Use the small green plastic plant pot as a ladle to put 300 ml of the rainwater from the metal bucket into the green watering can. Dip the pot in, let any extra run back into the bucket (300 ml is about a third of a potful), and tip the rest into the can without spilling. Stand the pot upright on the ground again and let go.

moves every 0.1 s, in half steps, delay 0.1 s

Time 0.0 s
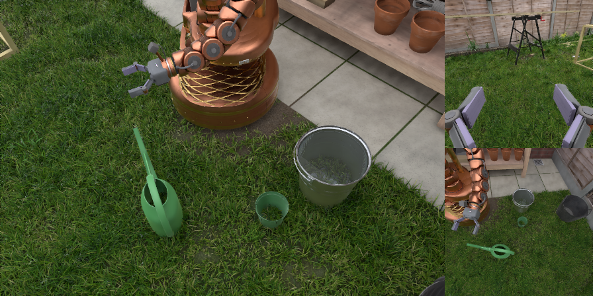C554 R411707467406507466466501594096e509669519

hold
R500502500
R503510495504498498500
R509522486508496495500
R517538477514492492500
R524556470521488490500
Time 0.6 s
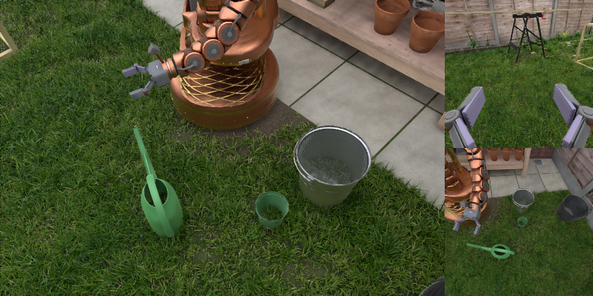C554 R413712465408512464463496593096e509669518

R532572464525486487500
R542586456529482485500
R552598452535478482500
R563608450539472480500
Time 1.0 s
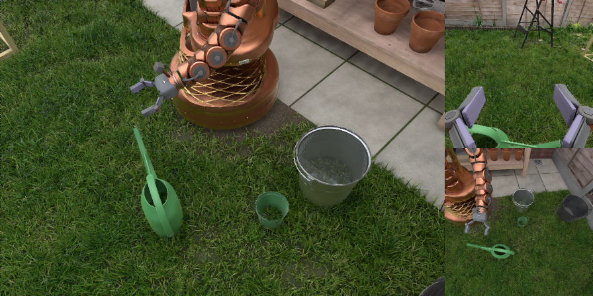C554 R421729456414530457451482585096e508671514

R575616448540466478500
R587622449541462476500
R598628453544458476500
R608628457543454473500
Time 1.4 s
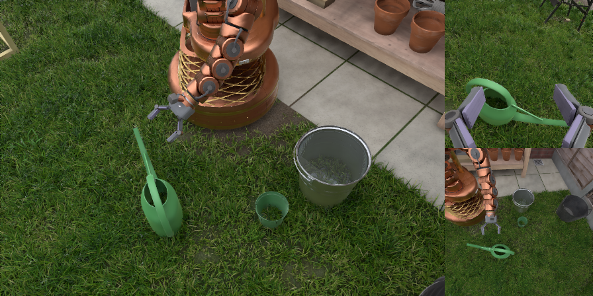C554 R437752446430552451431470566096e505674507

R620624460542450472500
R626618466539444473500
R630612471535440470500
R631600477531438470500
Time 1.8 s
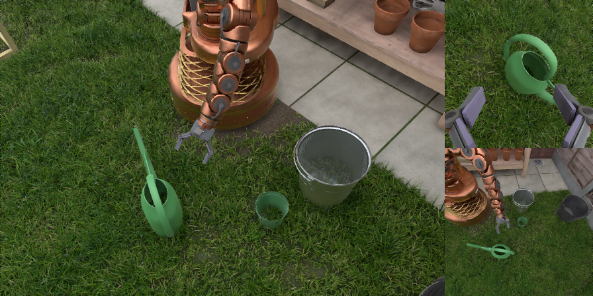C554 R461778438460577450408470527096e500679498

R631592481525436471500
R627578483518436471500e469544459
R621570489514436471500e459546457
R617560484508434469500
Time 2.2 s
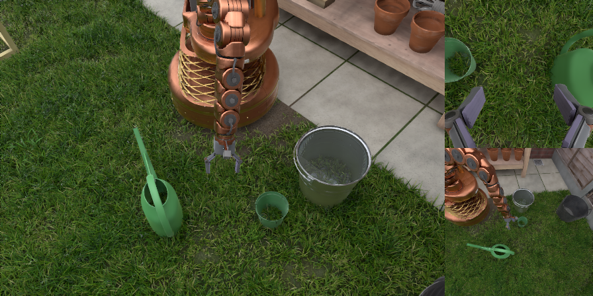C554 R491799434502590456404490475096e494688489

R604550490502436471500e454554461
R586540495498440473500
R573532494493444474500
R559530497488446474500
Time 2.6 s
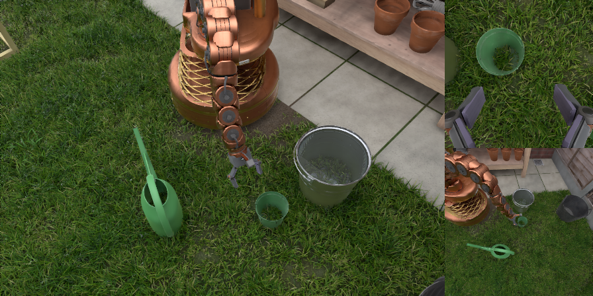C554 R509807432532587463420504440096e486700482

R548526500484452476500
R537522502482456477500
R527518503481460478500
R516518505480464483500
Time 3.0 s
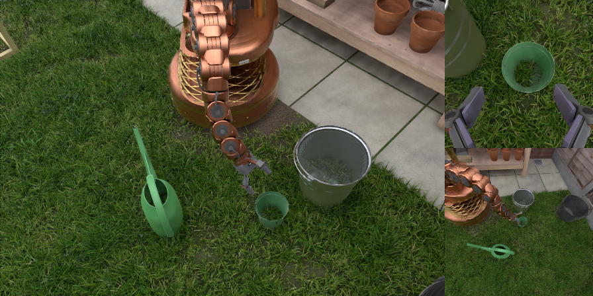C554 R518813432556577469446506416096e477712479

R512520508479468484500e456552484
R504516505479472484500
R499514509481474485500
R496516510483478489500
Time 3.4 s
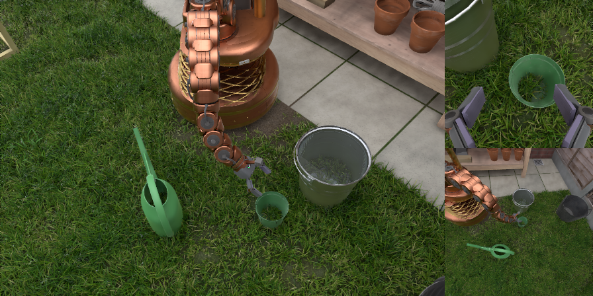C554 R520816434570566473466497406096e469722477

R496512510486482491500
R493510507487486494500e485524498
R493508507489490495500
R496510510492492495500
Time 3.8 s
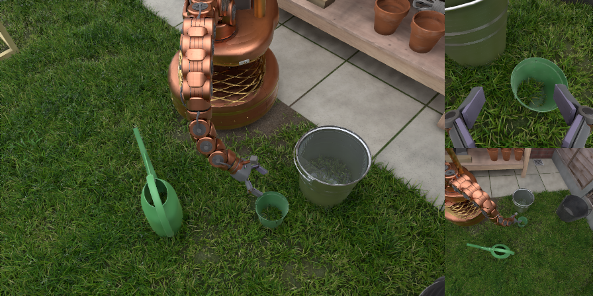C554 R520818435576560476477490403096e465727476

R498508506495496497500
hold
R498500499
R498500499
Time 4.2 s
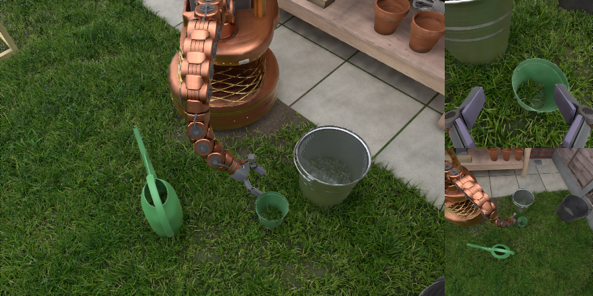C554 R519820436578557476480486403096e464729477

hold
R501500498500500500460
R506506502500500500460
R514514504500500500460
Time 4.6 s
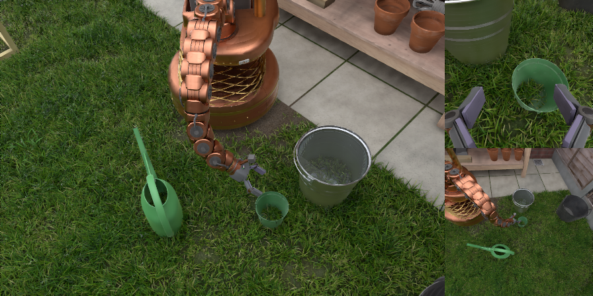C554 R519820436578557476480487403095e464730476

R526530500500500500460
R537548495500500500460
R538560493499500502460
R534562495
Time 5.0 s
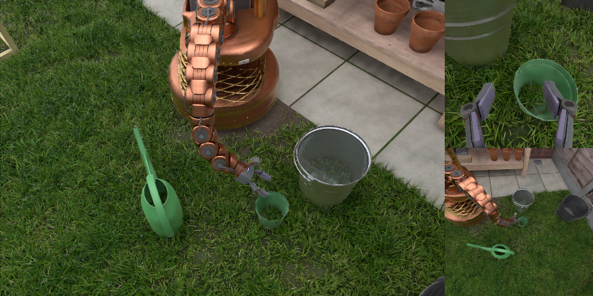C554 R525827435578557476480487403063e470739476

R529552495
R523538493
R514528497
R507514497
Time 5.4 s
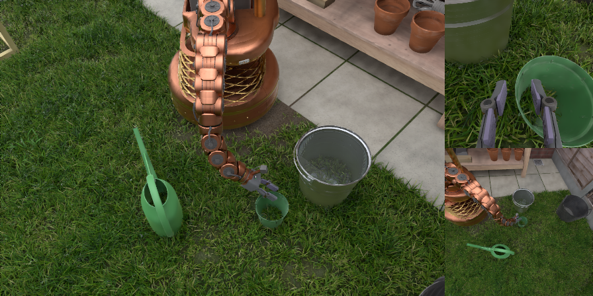C554 R531838434578558476480487403037e475748475

R504506498500500500500
hold
hold
R500500500500502500463
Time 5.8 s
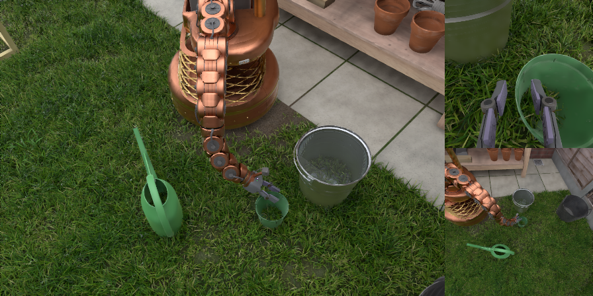C554 R532839434578558476481487403037e475749475

hold
hold
hold
hold
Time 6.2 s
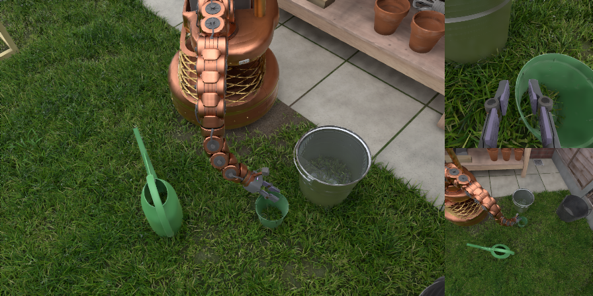C554 R532839434578558476480487403017e475749476

hold
hold
hold
hold
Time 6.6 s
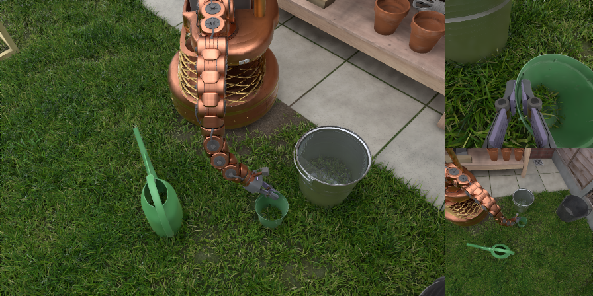C554 R532839434578558476480486403007e475749476

hold
R500488500
R498472499
R497450498
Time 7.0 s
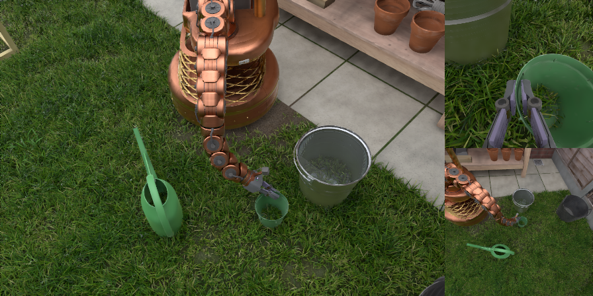C554 R531835434578558475479487403007e475746475

R495434497503500499500
R494416498507500497500
R493400496510504495500
R496394495514510492500
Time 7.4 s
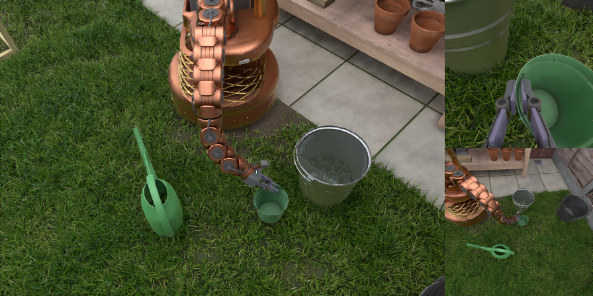C554 R530817433578558476476493403007e473730475

R500394496520514491500
R506394494523518491500
R510396495524524492500
R514400497526526493500
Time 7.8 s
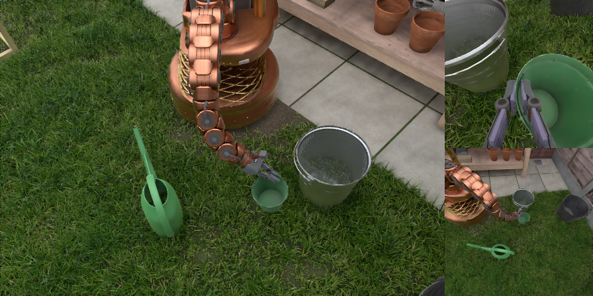C554 R531797432578557474464508407007e474709477

R517398496527526496500
R522398500527524496500
R529400502527520496500
R539400506528514494500
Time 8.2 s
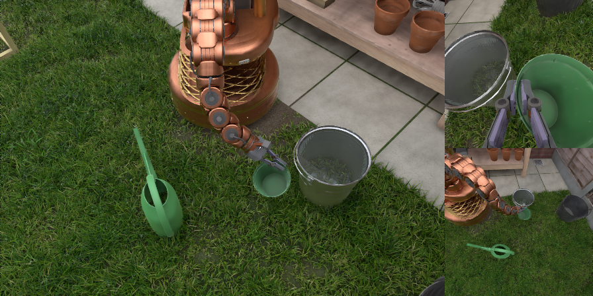C554 R535776432575560472449526418007e480689483

R546406513527510491500
R559416523525504487500
R571430533526498486500e532462513
R580444539525492480500
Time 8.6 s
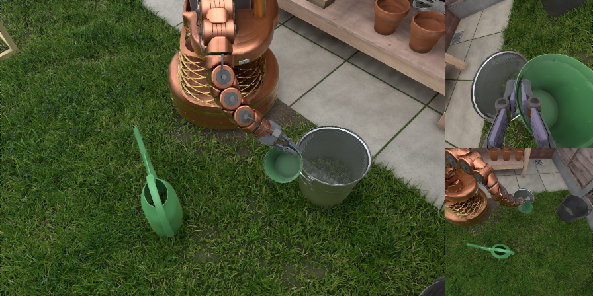C554 R548758437579558481449546428007e488676487

R585458542524490477500
R591476546525488476500
R594486546525490476500
R594496546523494479500
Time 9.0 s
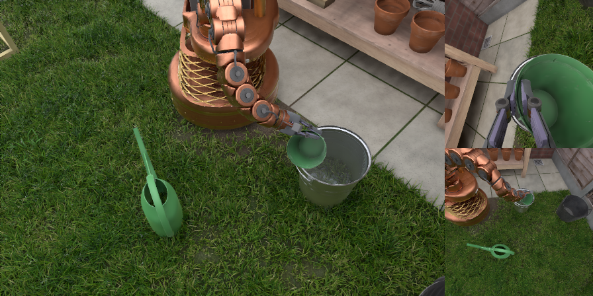C554 R567752446588547497463566434007e496679486

R592502542519498486500
R582508538513500491500
R570508532508500495500
R549506524506500499500
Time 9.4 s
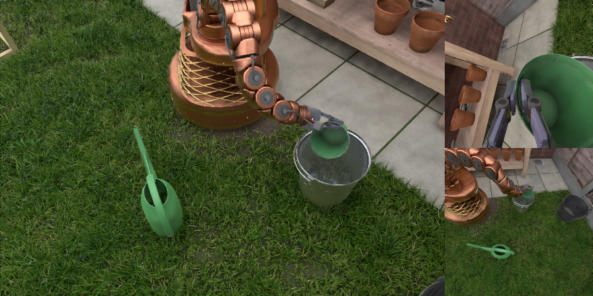C554 R585753454592540502469575441007e508683487

R531502515
R514500509
R505500503
hold
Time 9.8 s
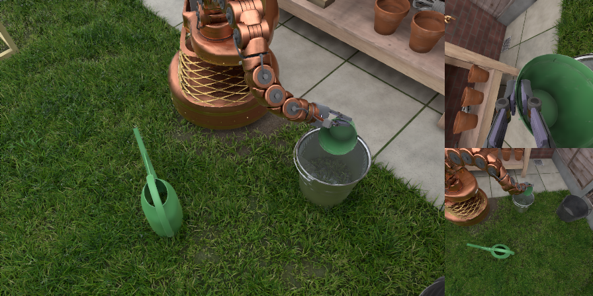C554 R589753456592540503469575442007e511683488

hold
R497542498501502498500
R498584496504502498500
R498600496504500498500
R497590498
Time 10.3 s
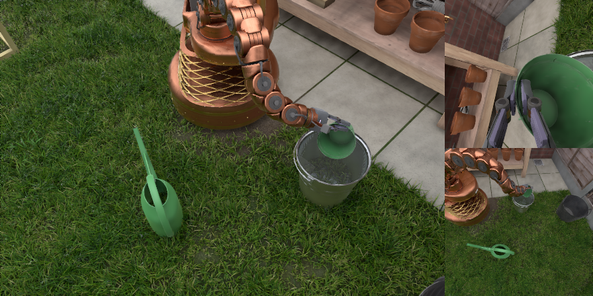C554 R589767455592539503470577444007e511695484

R497578498501502498500
R498572499
R498562499503500499500
R498554499503500499500
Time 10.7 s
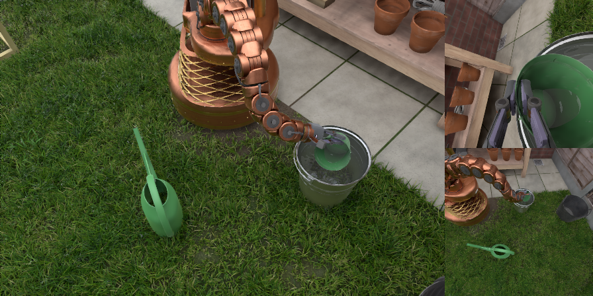C554 R589782455593538503470578445007e511710480

R497546501
R498534499
R500524500
R500516500
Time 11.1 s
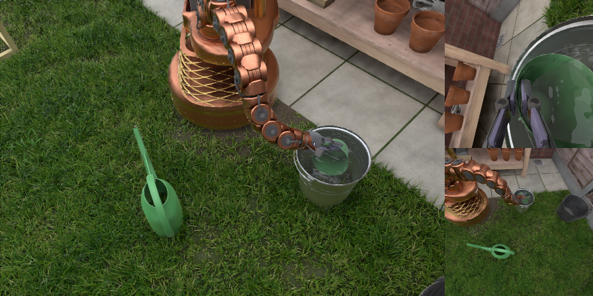C554 R588790455593537503471578445007e510717479

R502508501
R502500501501500498500
R502484504
R503466507
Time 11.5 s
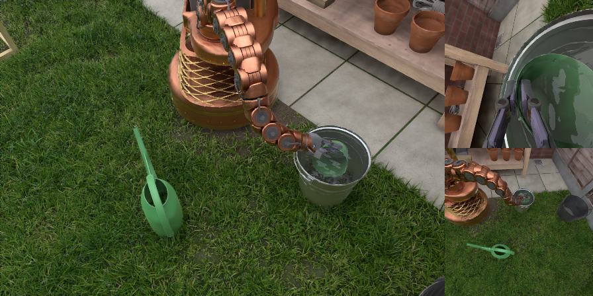C554 R589790455593537504471579446007e510717479

R506446509
R507436512
R505434510
R505442508
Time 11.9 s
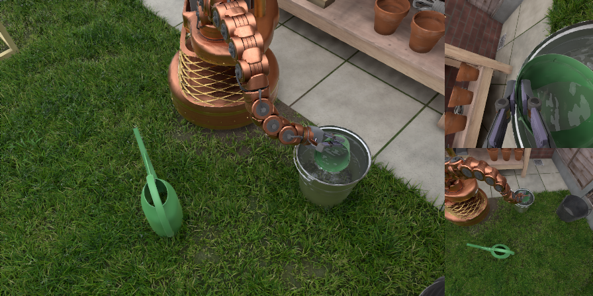C554 R590779457593537503470579446007e512705482

R502456504
R501470503
R501482503
R502486501
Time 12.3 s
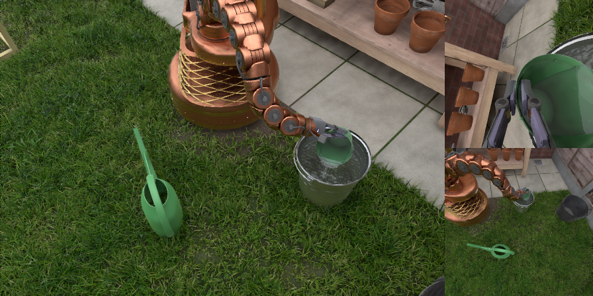C554 R590772458593537503471579445007e513699484

R499488502
R499486502
R499484502
R502482501500500500500
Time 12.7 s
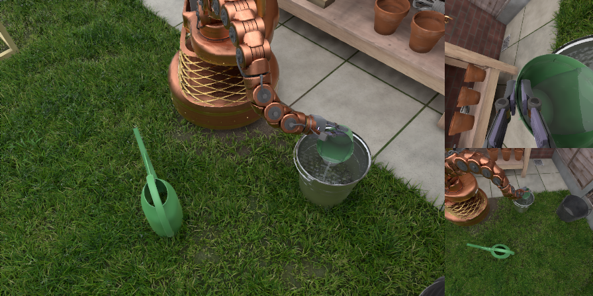C554 R590769459593537504471579446007e513697485

R502476504496500502500
R505472508490500505500
R506472513480500509500
R510474518474500512500
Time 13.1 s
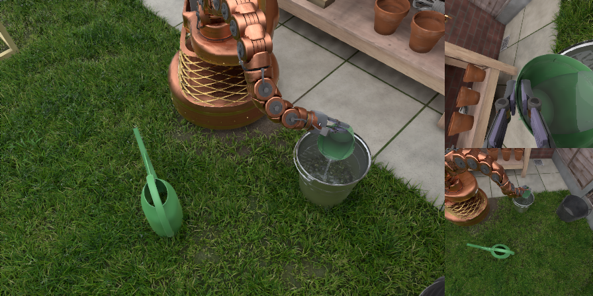C554 R591765460592540501468574441007e515690489

R509472520473500513500e512444534
R509476520471498515500e513448532
R510480518473498513500e518456535
R508482514473500513500e523460538
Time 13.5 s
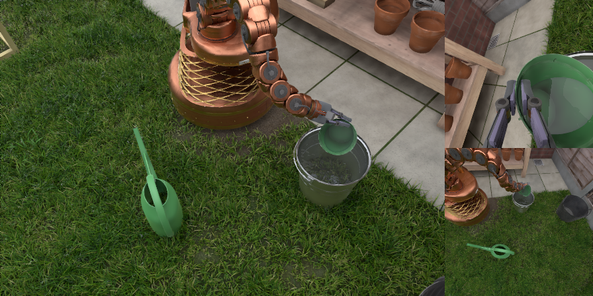C554 R593760463587549492461557427007e519679497

R505486510475500513500
R505488508475500513500
R505488508474498512500
R503492507476500511500
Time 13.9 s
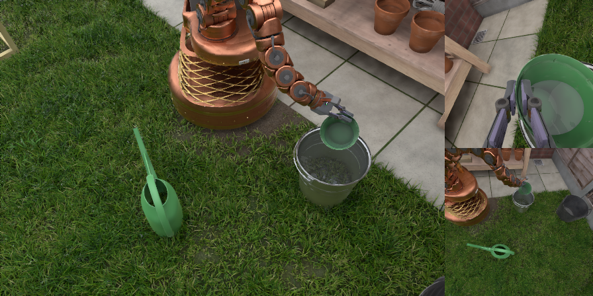C554 R594758465582554482456538418007e523672504

R501498506486500508500
R502498501
hold
hold
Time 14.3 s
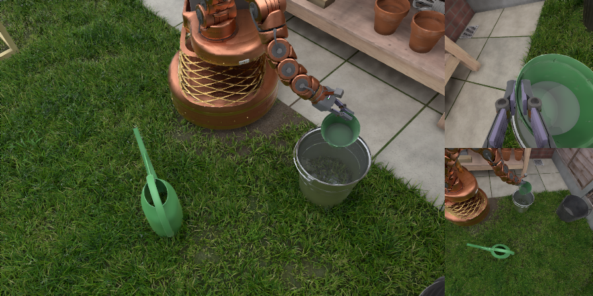C554 R594758466579556477455529415007e524671506

R500496500497500501500
hold
hold
hold
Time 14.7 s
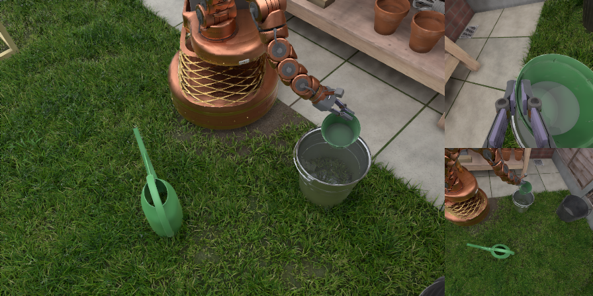C554 R594757466579556476455528415007e524671506

R497498501
R496498500
R489494498
R480488494
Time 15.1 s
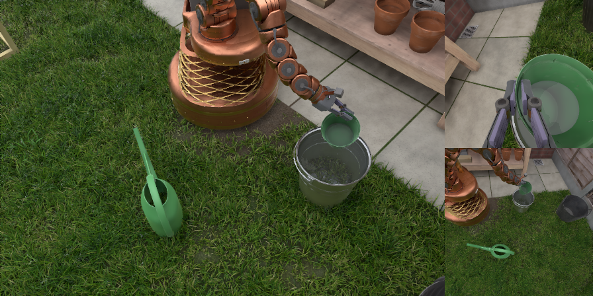C554 R593757466579556476455528415007e524671506

R463482491
R446480485500502500500
R429478478498504499500
R416478472497506498500e428482490
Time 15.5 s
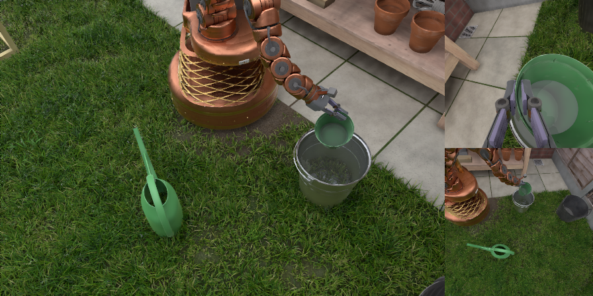C554 R582754463579556475454528416007e516667506

R403480469496510500500e417484490
R396486467496512500500
R394492466491514499500
R395496464488514500500
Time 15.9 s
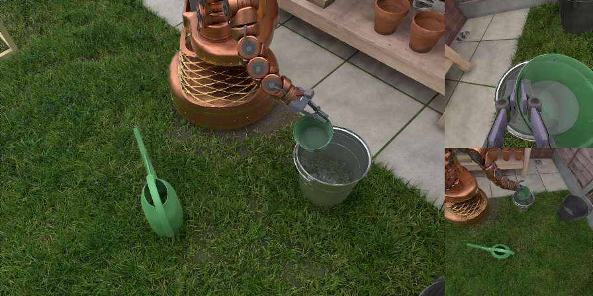C554 R561751456577554466447525419007e498665504

R394500466488512504500
R392506469490510505500e421504495
R392508469491512504500e416508494
R392510469491514504500e419510496
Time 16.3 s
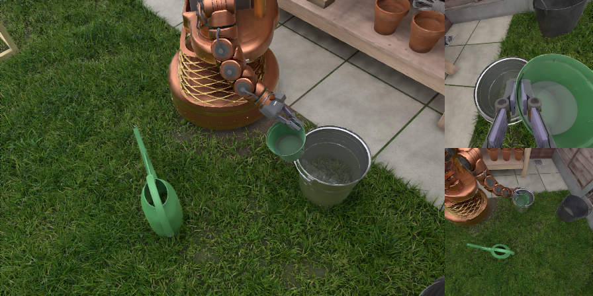C554 R538752450573552456440518422007e481666503

R393510467493516503500e424512497
R393512470498518499500e425514499
R395514471502522497500e425518499
R395516471506526494500e421520502
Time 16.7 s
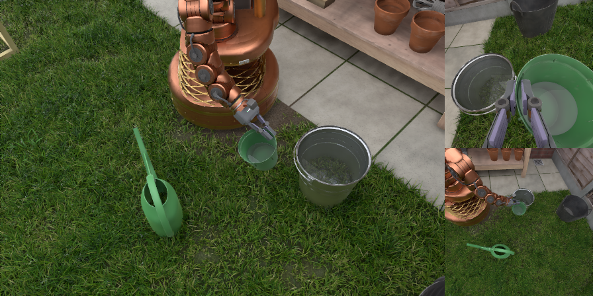C554 R518754444567551447431517429007e464669503

R394518473509528489500
R395522476512528484500
R397524480513528483500
R400526482515530481500
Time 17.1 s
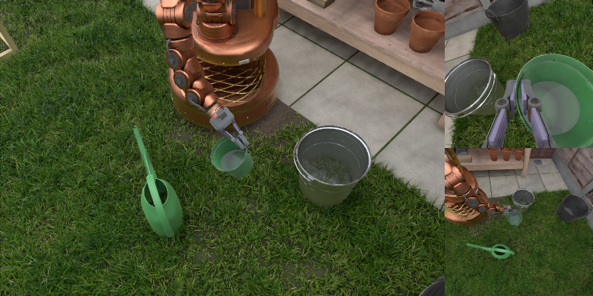C554 R493760438560549437420531448007e448675504

R402530487515528481500
R402540490515526484500
R405548497513522487500
R410552500509518489500
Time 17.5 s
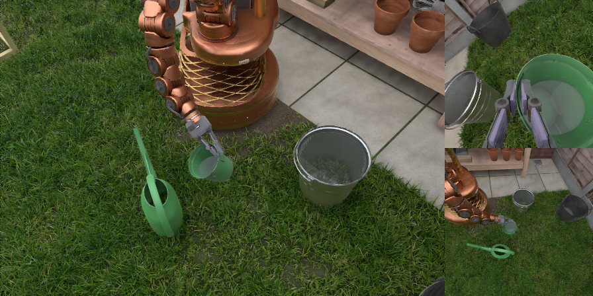C554 R472768437554549432418547468007e433683505

R422554503504512493500e437550510
R436554507504508498500
R449544506
R461536501502504501500
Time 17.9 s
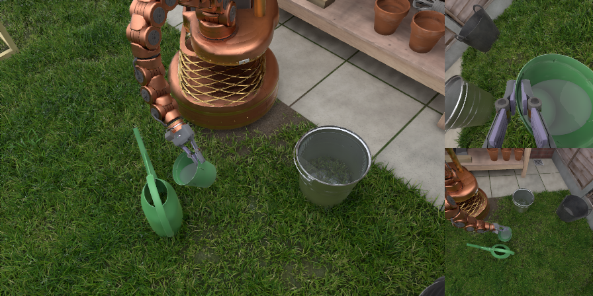C554 R458779437552549430418551474007e422693505

R474526500500502500500
R482514498
R491506499
hold
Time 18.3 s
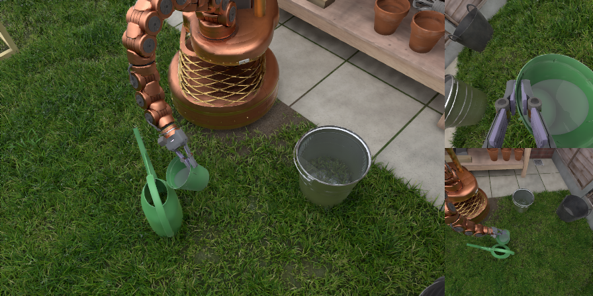C554 R454784437552549430418551475007e419697505

hold
hold
hold
hold
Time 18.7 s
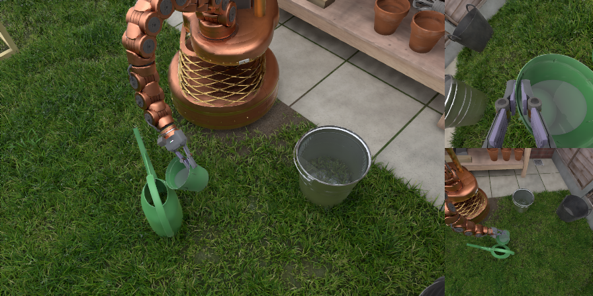C554 R454784437551549429418551475007e420698505

hold
R497498501501500498500
R484498495504500493500
R470500488506502487500
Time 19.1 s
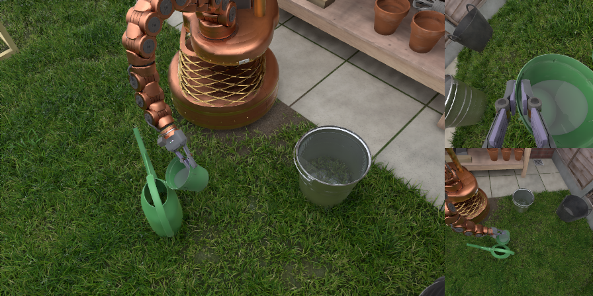C554 R453784437553549430419553476007e419698504

R465500485506502483500
R465498485506500483500
R470496488507500485500
R474494488507502485500
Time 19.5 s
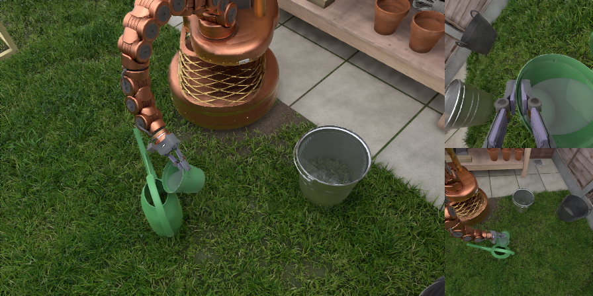C554 R447784434558545433426563478007e413702502

R479496492507502485500
R483498494506502487500
R484496495506502487500
R487492494506502487500
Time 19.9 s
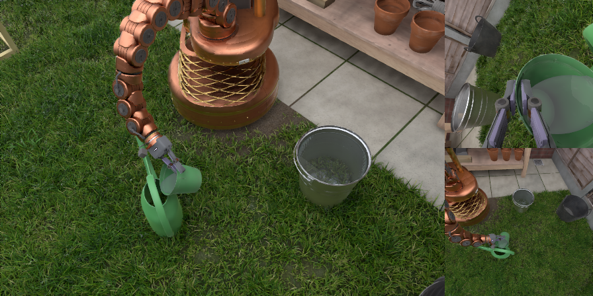C554 R442784432562543434432571482007e410705502

R488492497505502489500
R488494497505502489500
R487494494506502487500
R487494494506502487500
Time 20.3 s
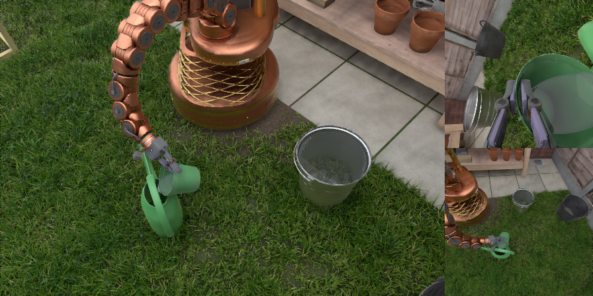C554 R440782431566539436440579486007e407707502

R488492497506502487500
R489492498507502485500
R490494496507502485500
R489494495506502487500
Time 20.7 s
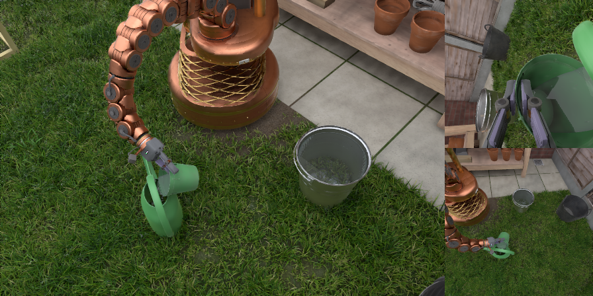C554 R438781430569536437447585491007e404710503

R487492494506502487500
R485492493507502485500
R485492493508502484500
R487494494509502482500
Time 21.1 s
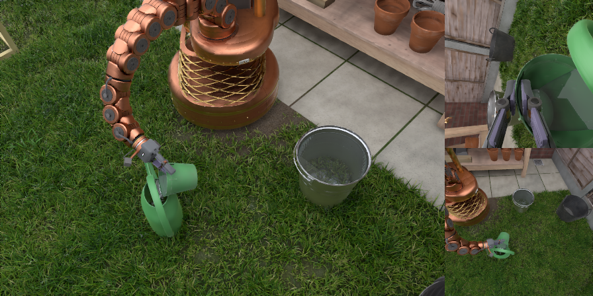C554 R434780429572531438458591496007e401713503

R484494495510502480500
R483494494508500479500
R483494494508500479500
R485496493509502482500
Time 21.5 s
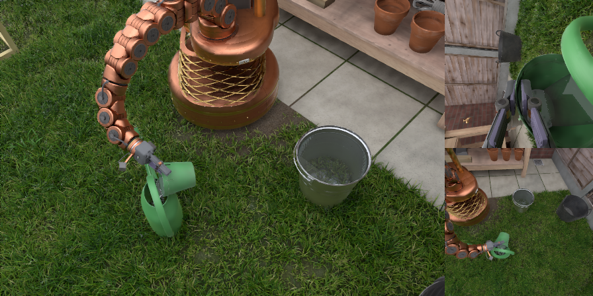C554 R431779428576524440472596503007e398719503

R487498494508502484500
R489498495507502485500
R490496496504500490500
R495496497502500494500
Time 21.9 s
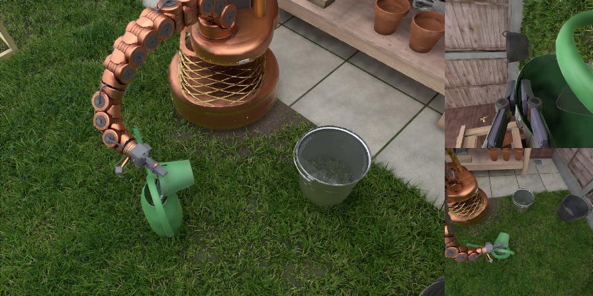C554 R429778427577520440480598508007e396724503

R498498499
hold
hold
hold
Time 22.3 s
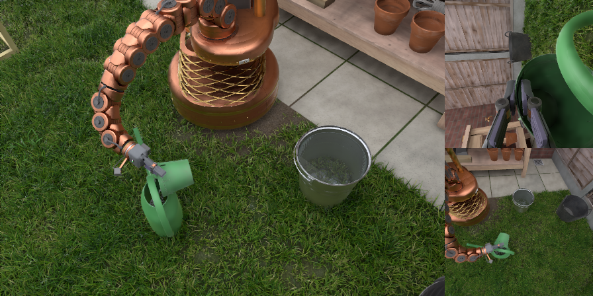C554 R429778426578519440482598508007e395725503

hold
hold
R503498502500500504500
R510498504498500511500
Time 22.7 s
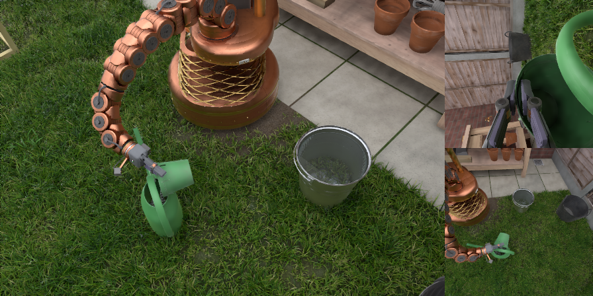C554 R429778427578520440481598508007e396724503

R519494503494500517500
R528490504492498523500
R538496503492498528500
R547500497489498529500
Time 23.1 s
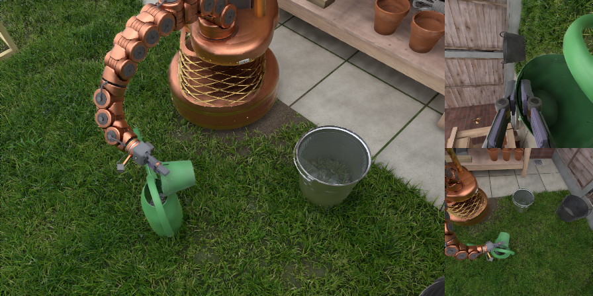C554 R434777427573529439465594502007e401714502

R555508488486498529500
R556516479485496528500
R555522473482494529500
R553526469481494530500
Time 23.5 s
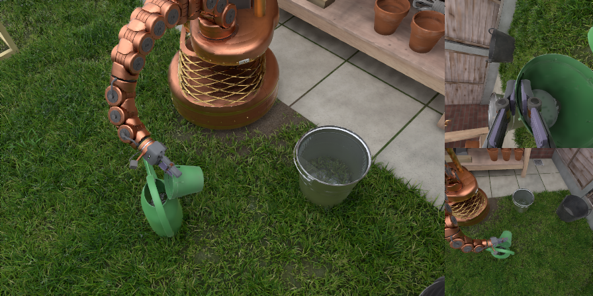C554 R446781423568537437446584491007e412709497

R554530471481494530500
R554532471481494530500
R557534470481494530500
R557536470481492530500
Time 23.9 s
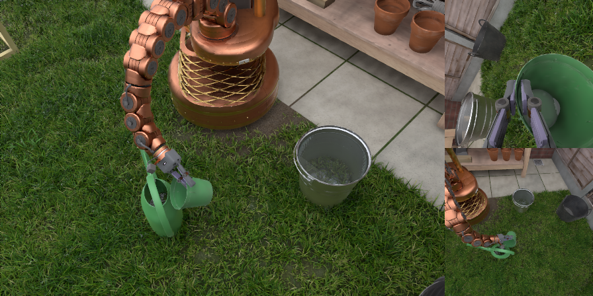C554 R458788416562542434429567476007e424711490

R555538473481490530500
R554536475482490529500
R550536477482488529500
R547536478480484528500
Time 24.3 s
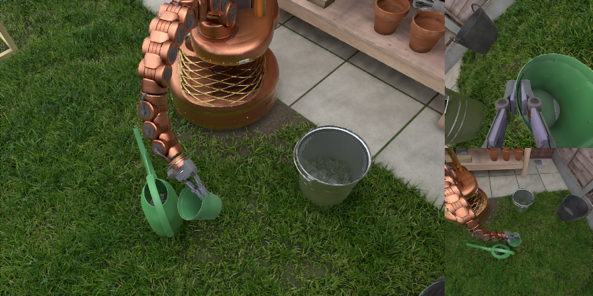C554 R469796410558546433419546462007e435716484

R545536481480482528500
R543538485481482526500
R540538485482480524500
R537538486482478524500
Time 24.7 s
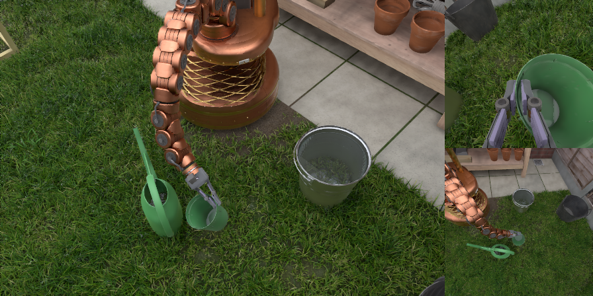C554 R477803407558548434419526448007e442723480

R535542489484478525500
R533548493486478526500
R533550493486478526500e536534485
R533558497487480527500e536538488
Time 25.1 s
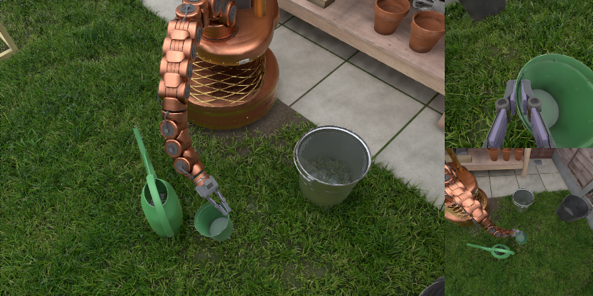C554 R485812404559552438426504433007e448732477

R531576503490484527500
R525582506492488521500
R519574507495492511500
R510566511
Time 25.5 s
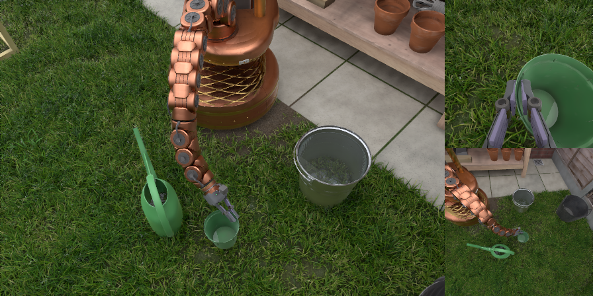C554 R492830405557558442436488424007e453744477

R500550507
R498538503
R498526503
R499514502
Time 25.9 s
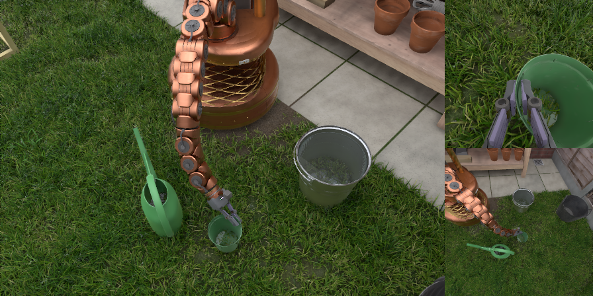C554 R492838406557558442436488424007e453753478

hold
R500504500
hold
hold
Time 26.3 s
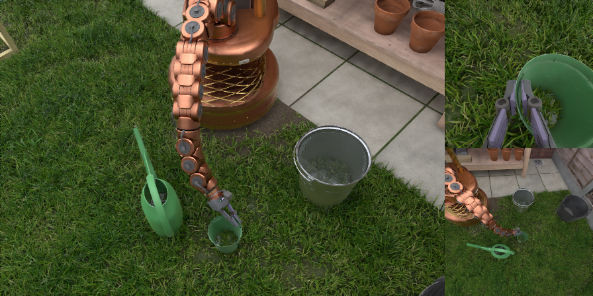C554 R492839406557558441436487425007e453754478

R499504502500500500540
R499504502500500500540
R500502500500500500539
hold
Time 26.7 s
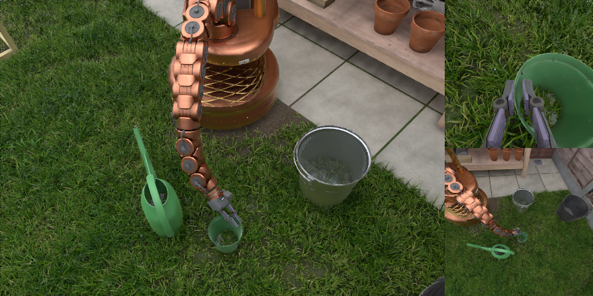C554 R492839406557558441436486425023e453754478

hold
hold
hold
hold
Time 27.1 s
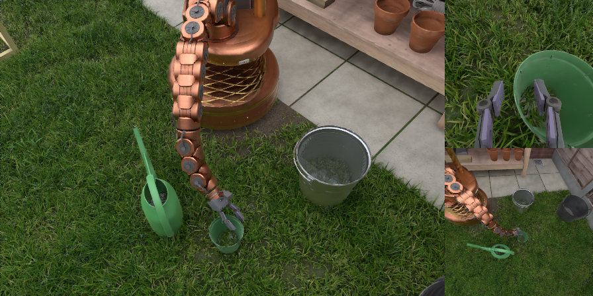C554 R492840406557558441436487425048e453754478

R499494502
R497484501
R495470504
R493454507
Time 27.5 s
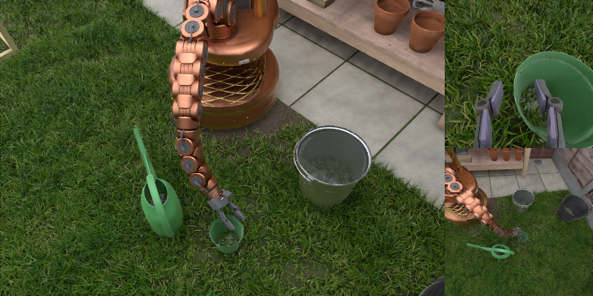C554 R491836406557558441436486425048e453750478

R485438512
R479422518
R473418523
R469426526
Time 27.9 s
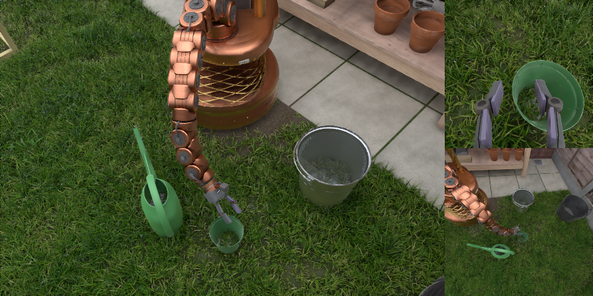C554 R487821410556558441435486425048e450733478

R472444522
R479462518
R489480510
R495490504
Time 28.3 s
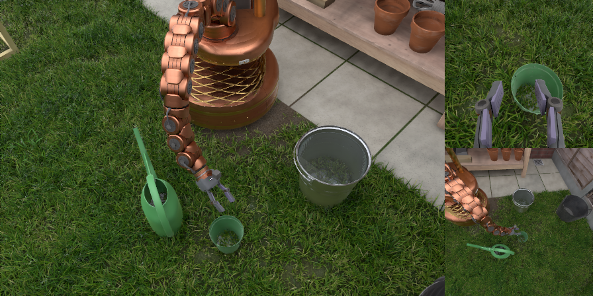C554 R482812414556558441435486425048e447723480

hold
hold
hold
R500500500
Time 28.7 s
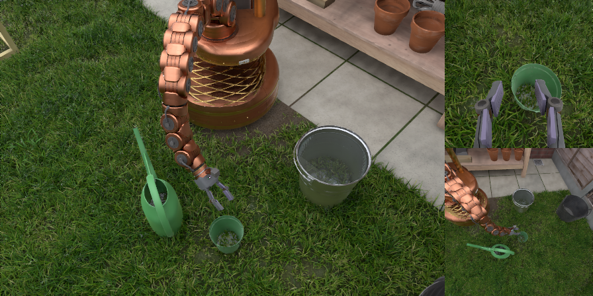C554 R482812414557558441436487425048e446723480

hold
hold
hold
hold
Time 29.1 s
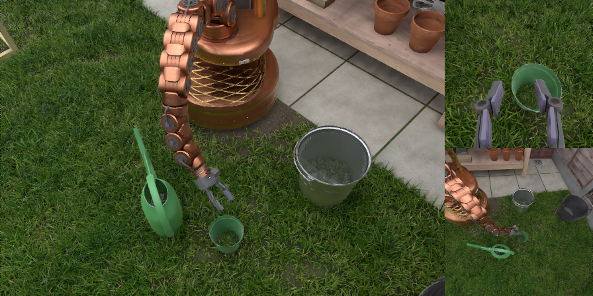C554 R482812414557558441436487425048e446723480

hold
hold
hold
hold
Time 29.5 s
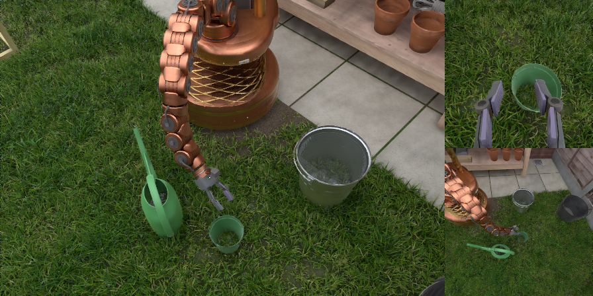C554 R482812414557558441436487425048e446723480

hold
hold
hold
hold
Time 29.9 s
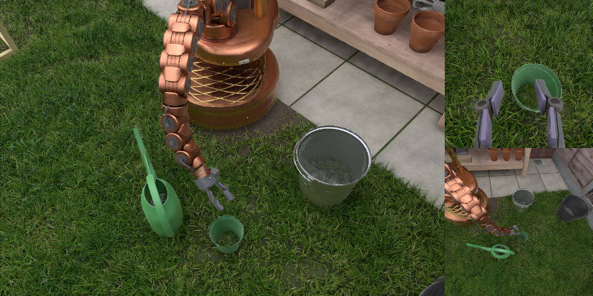C554 R482812414557558441436487425048e446723480

done
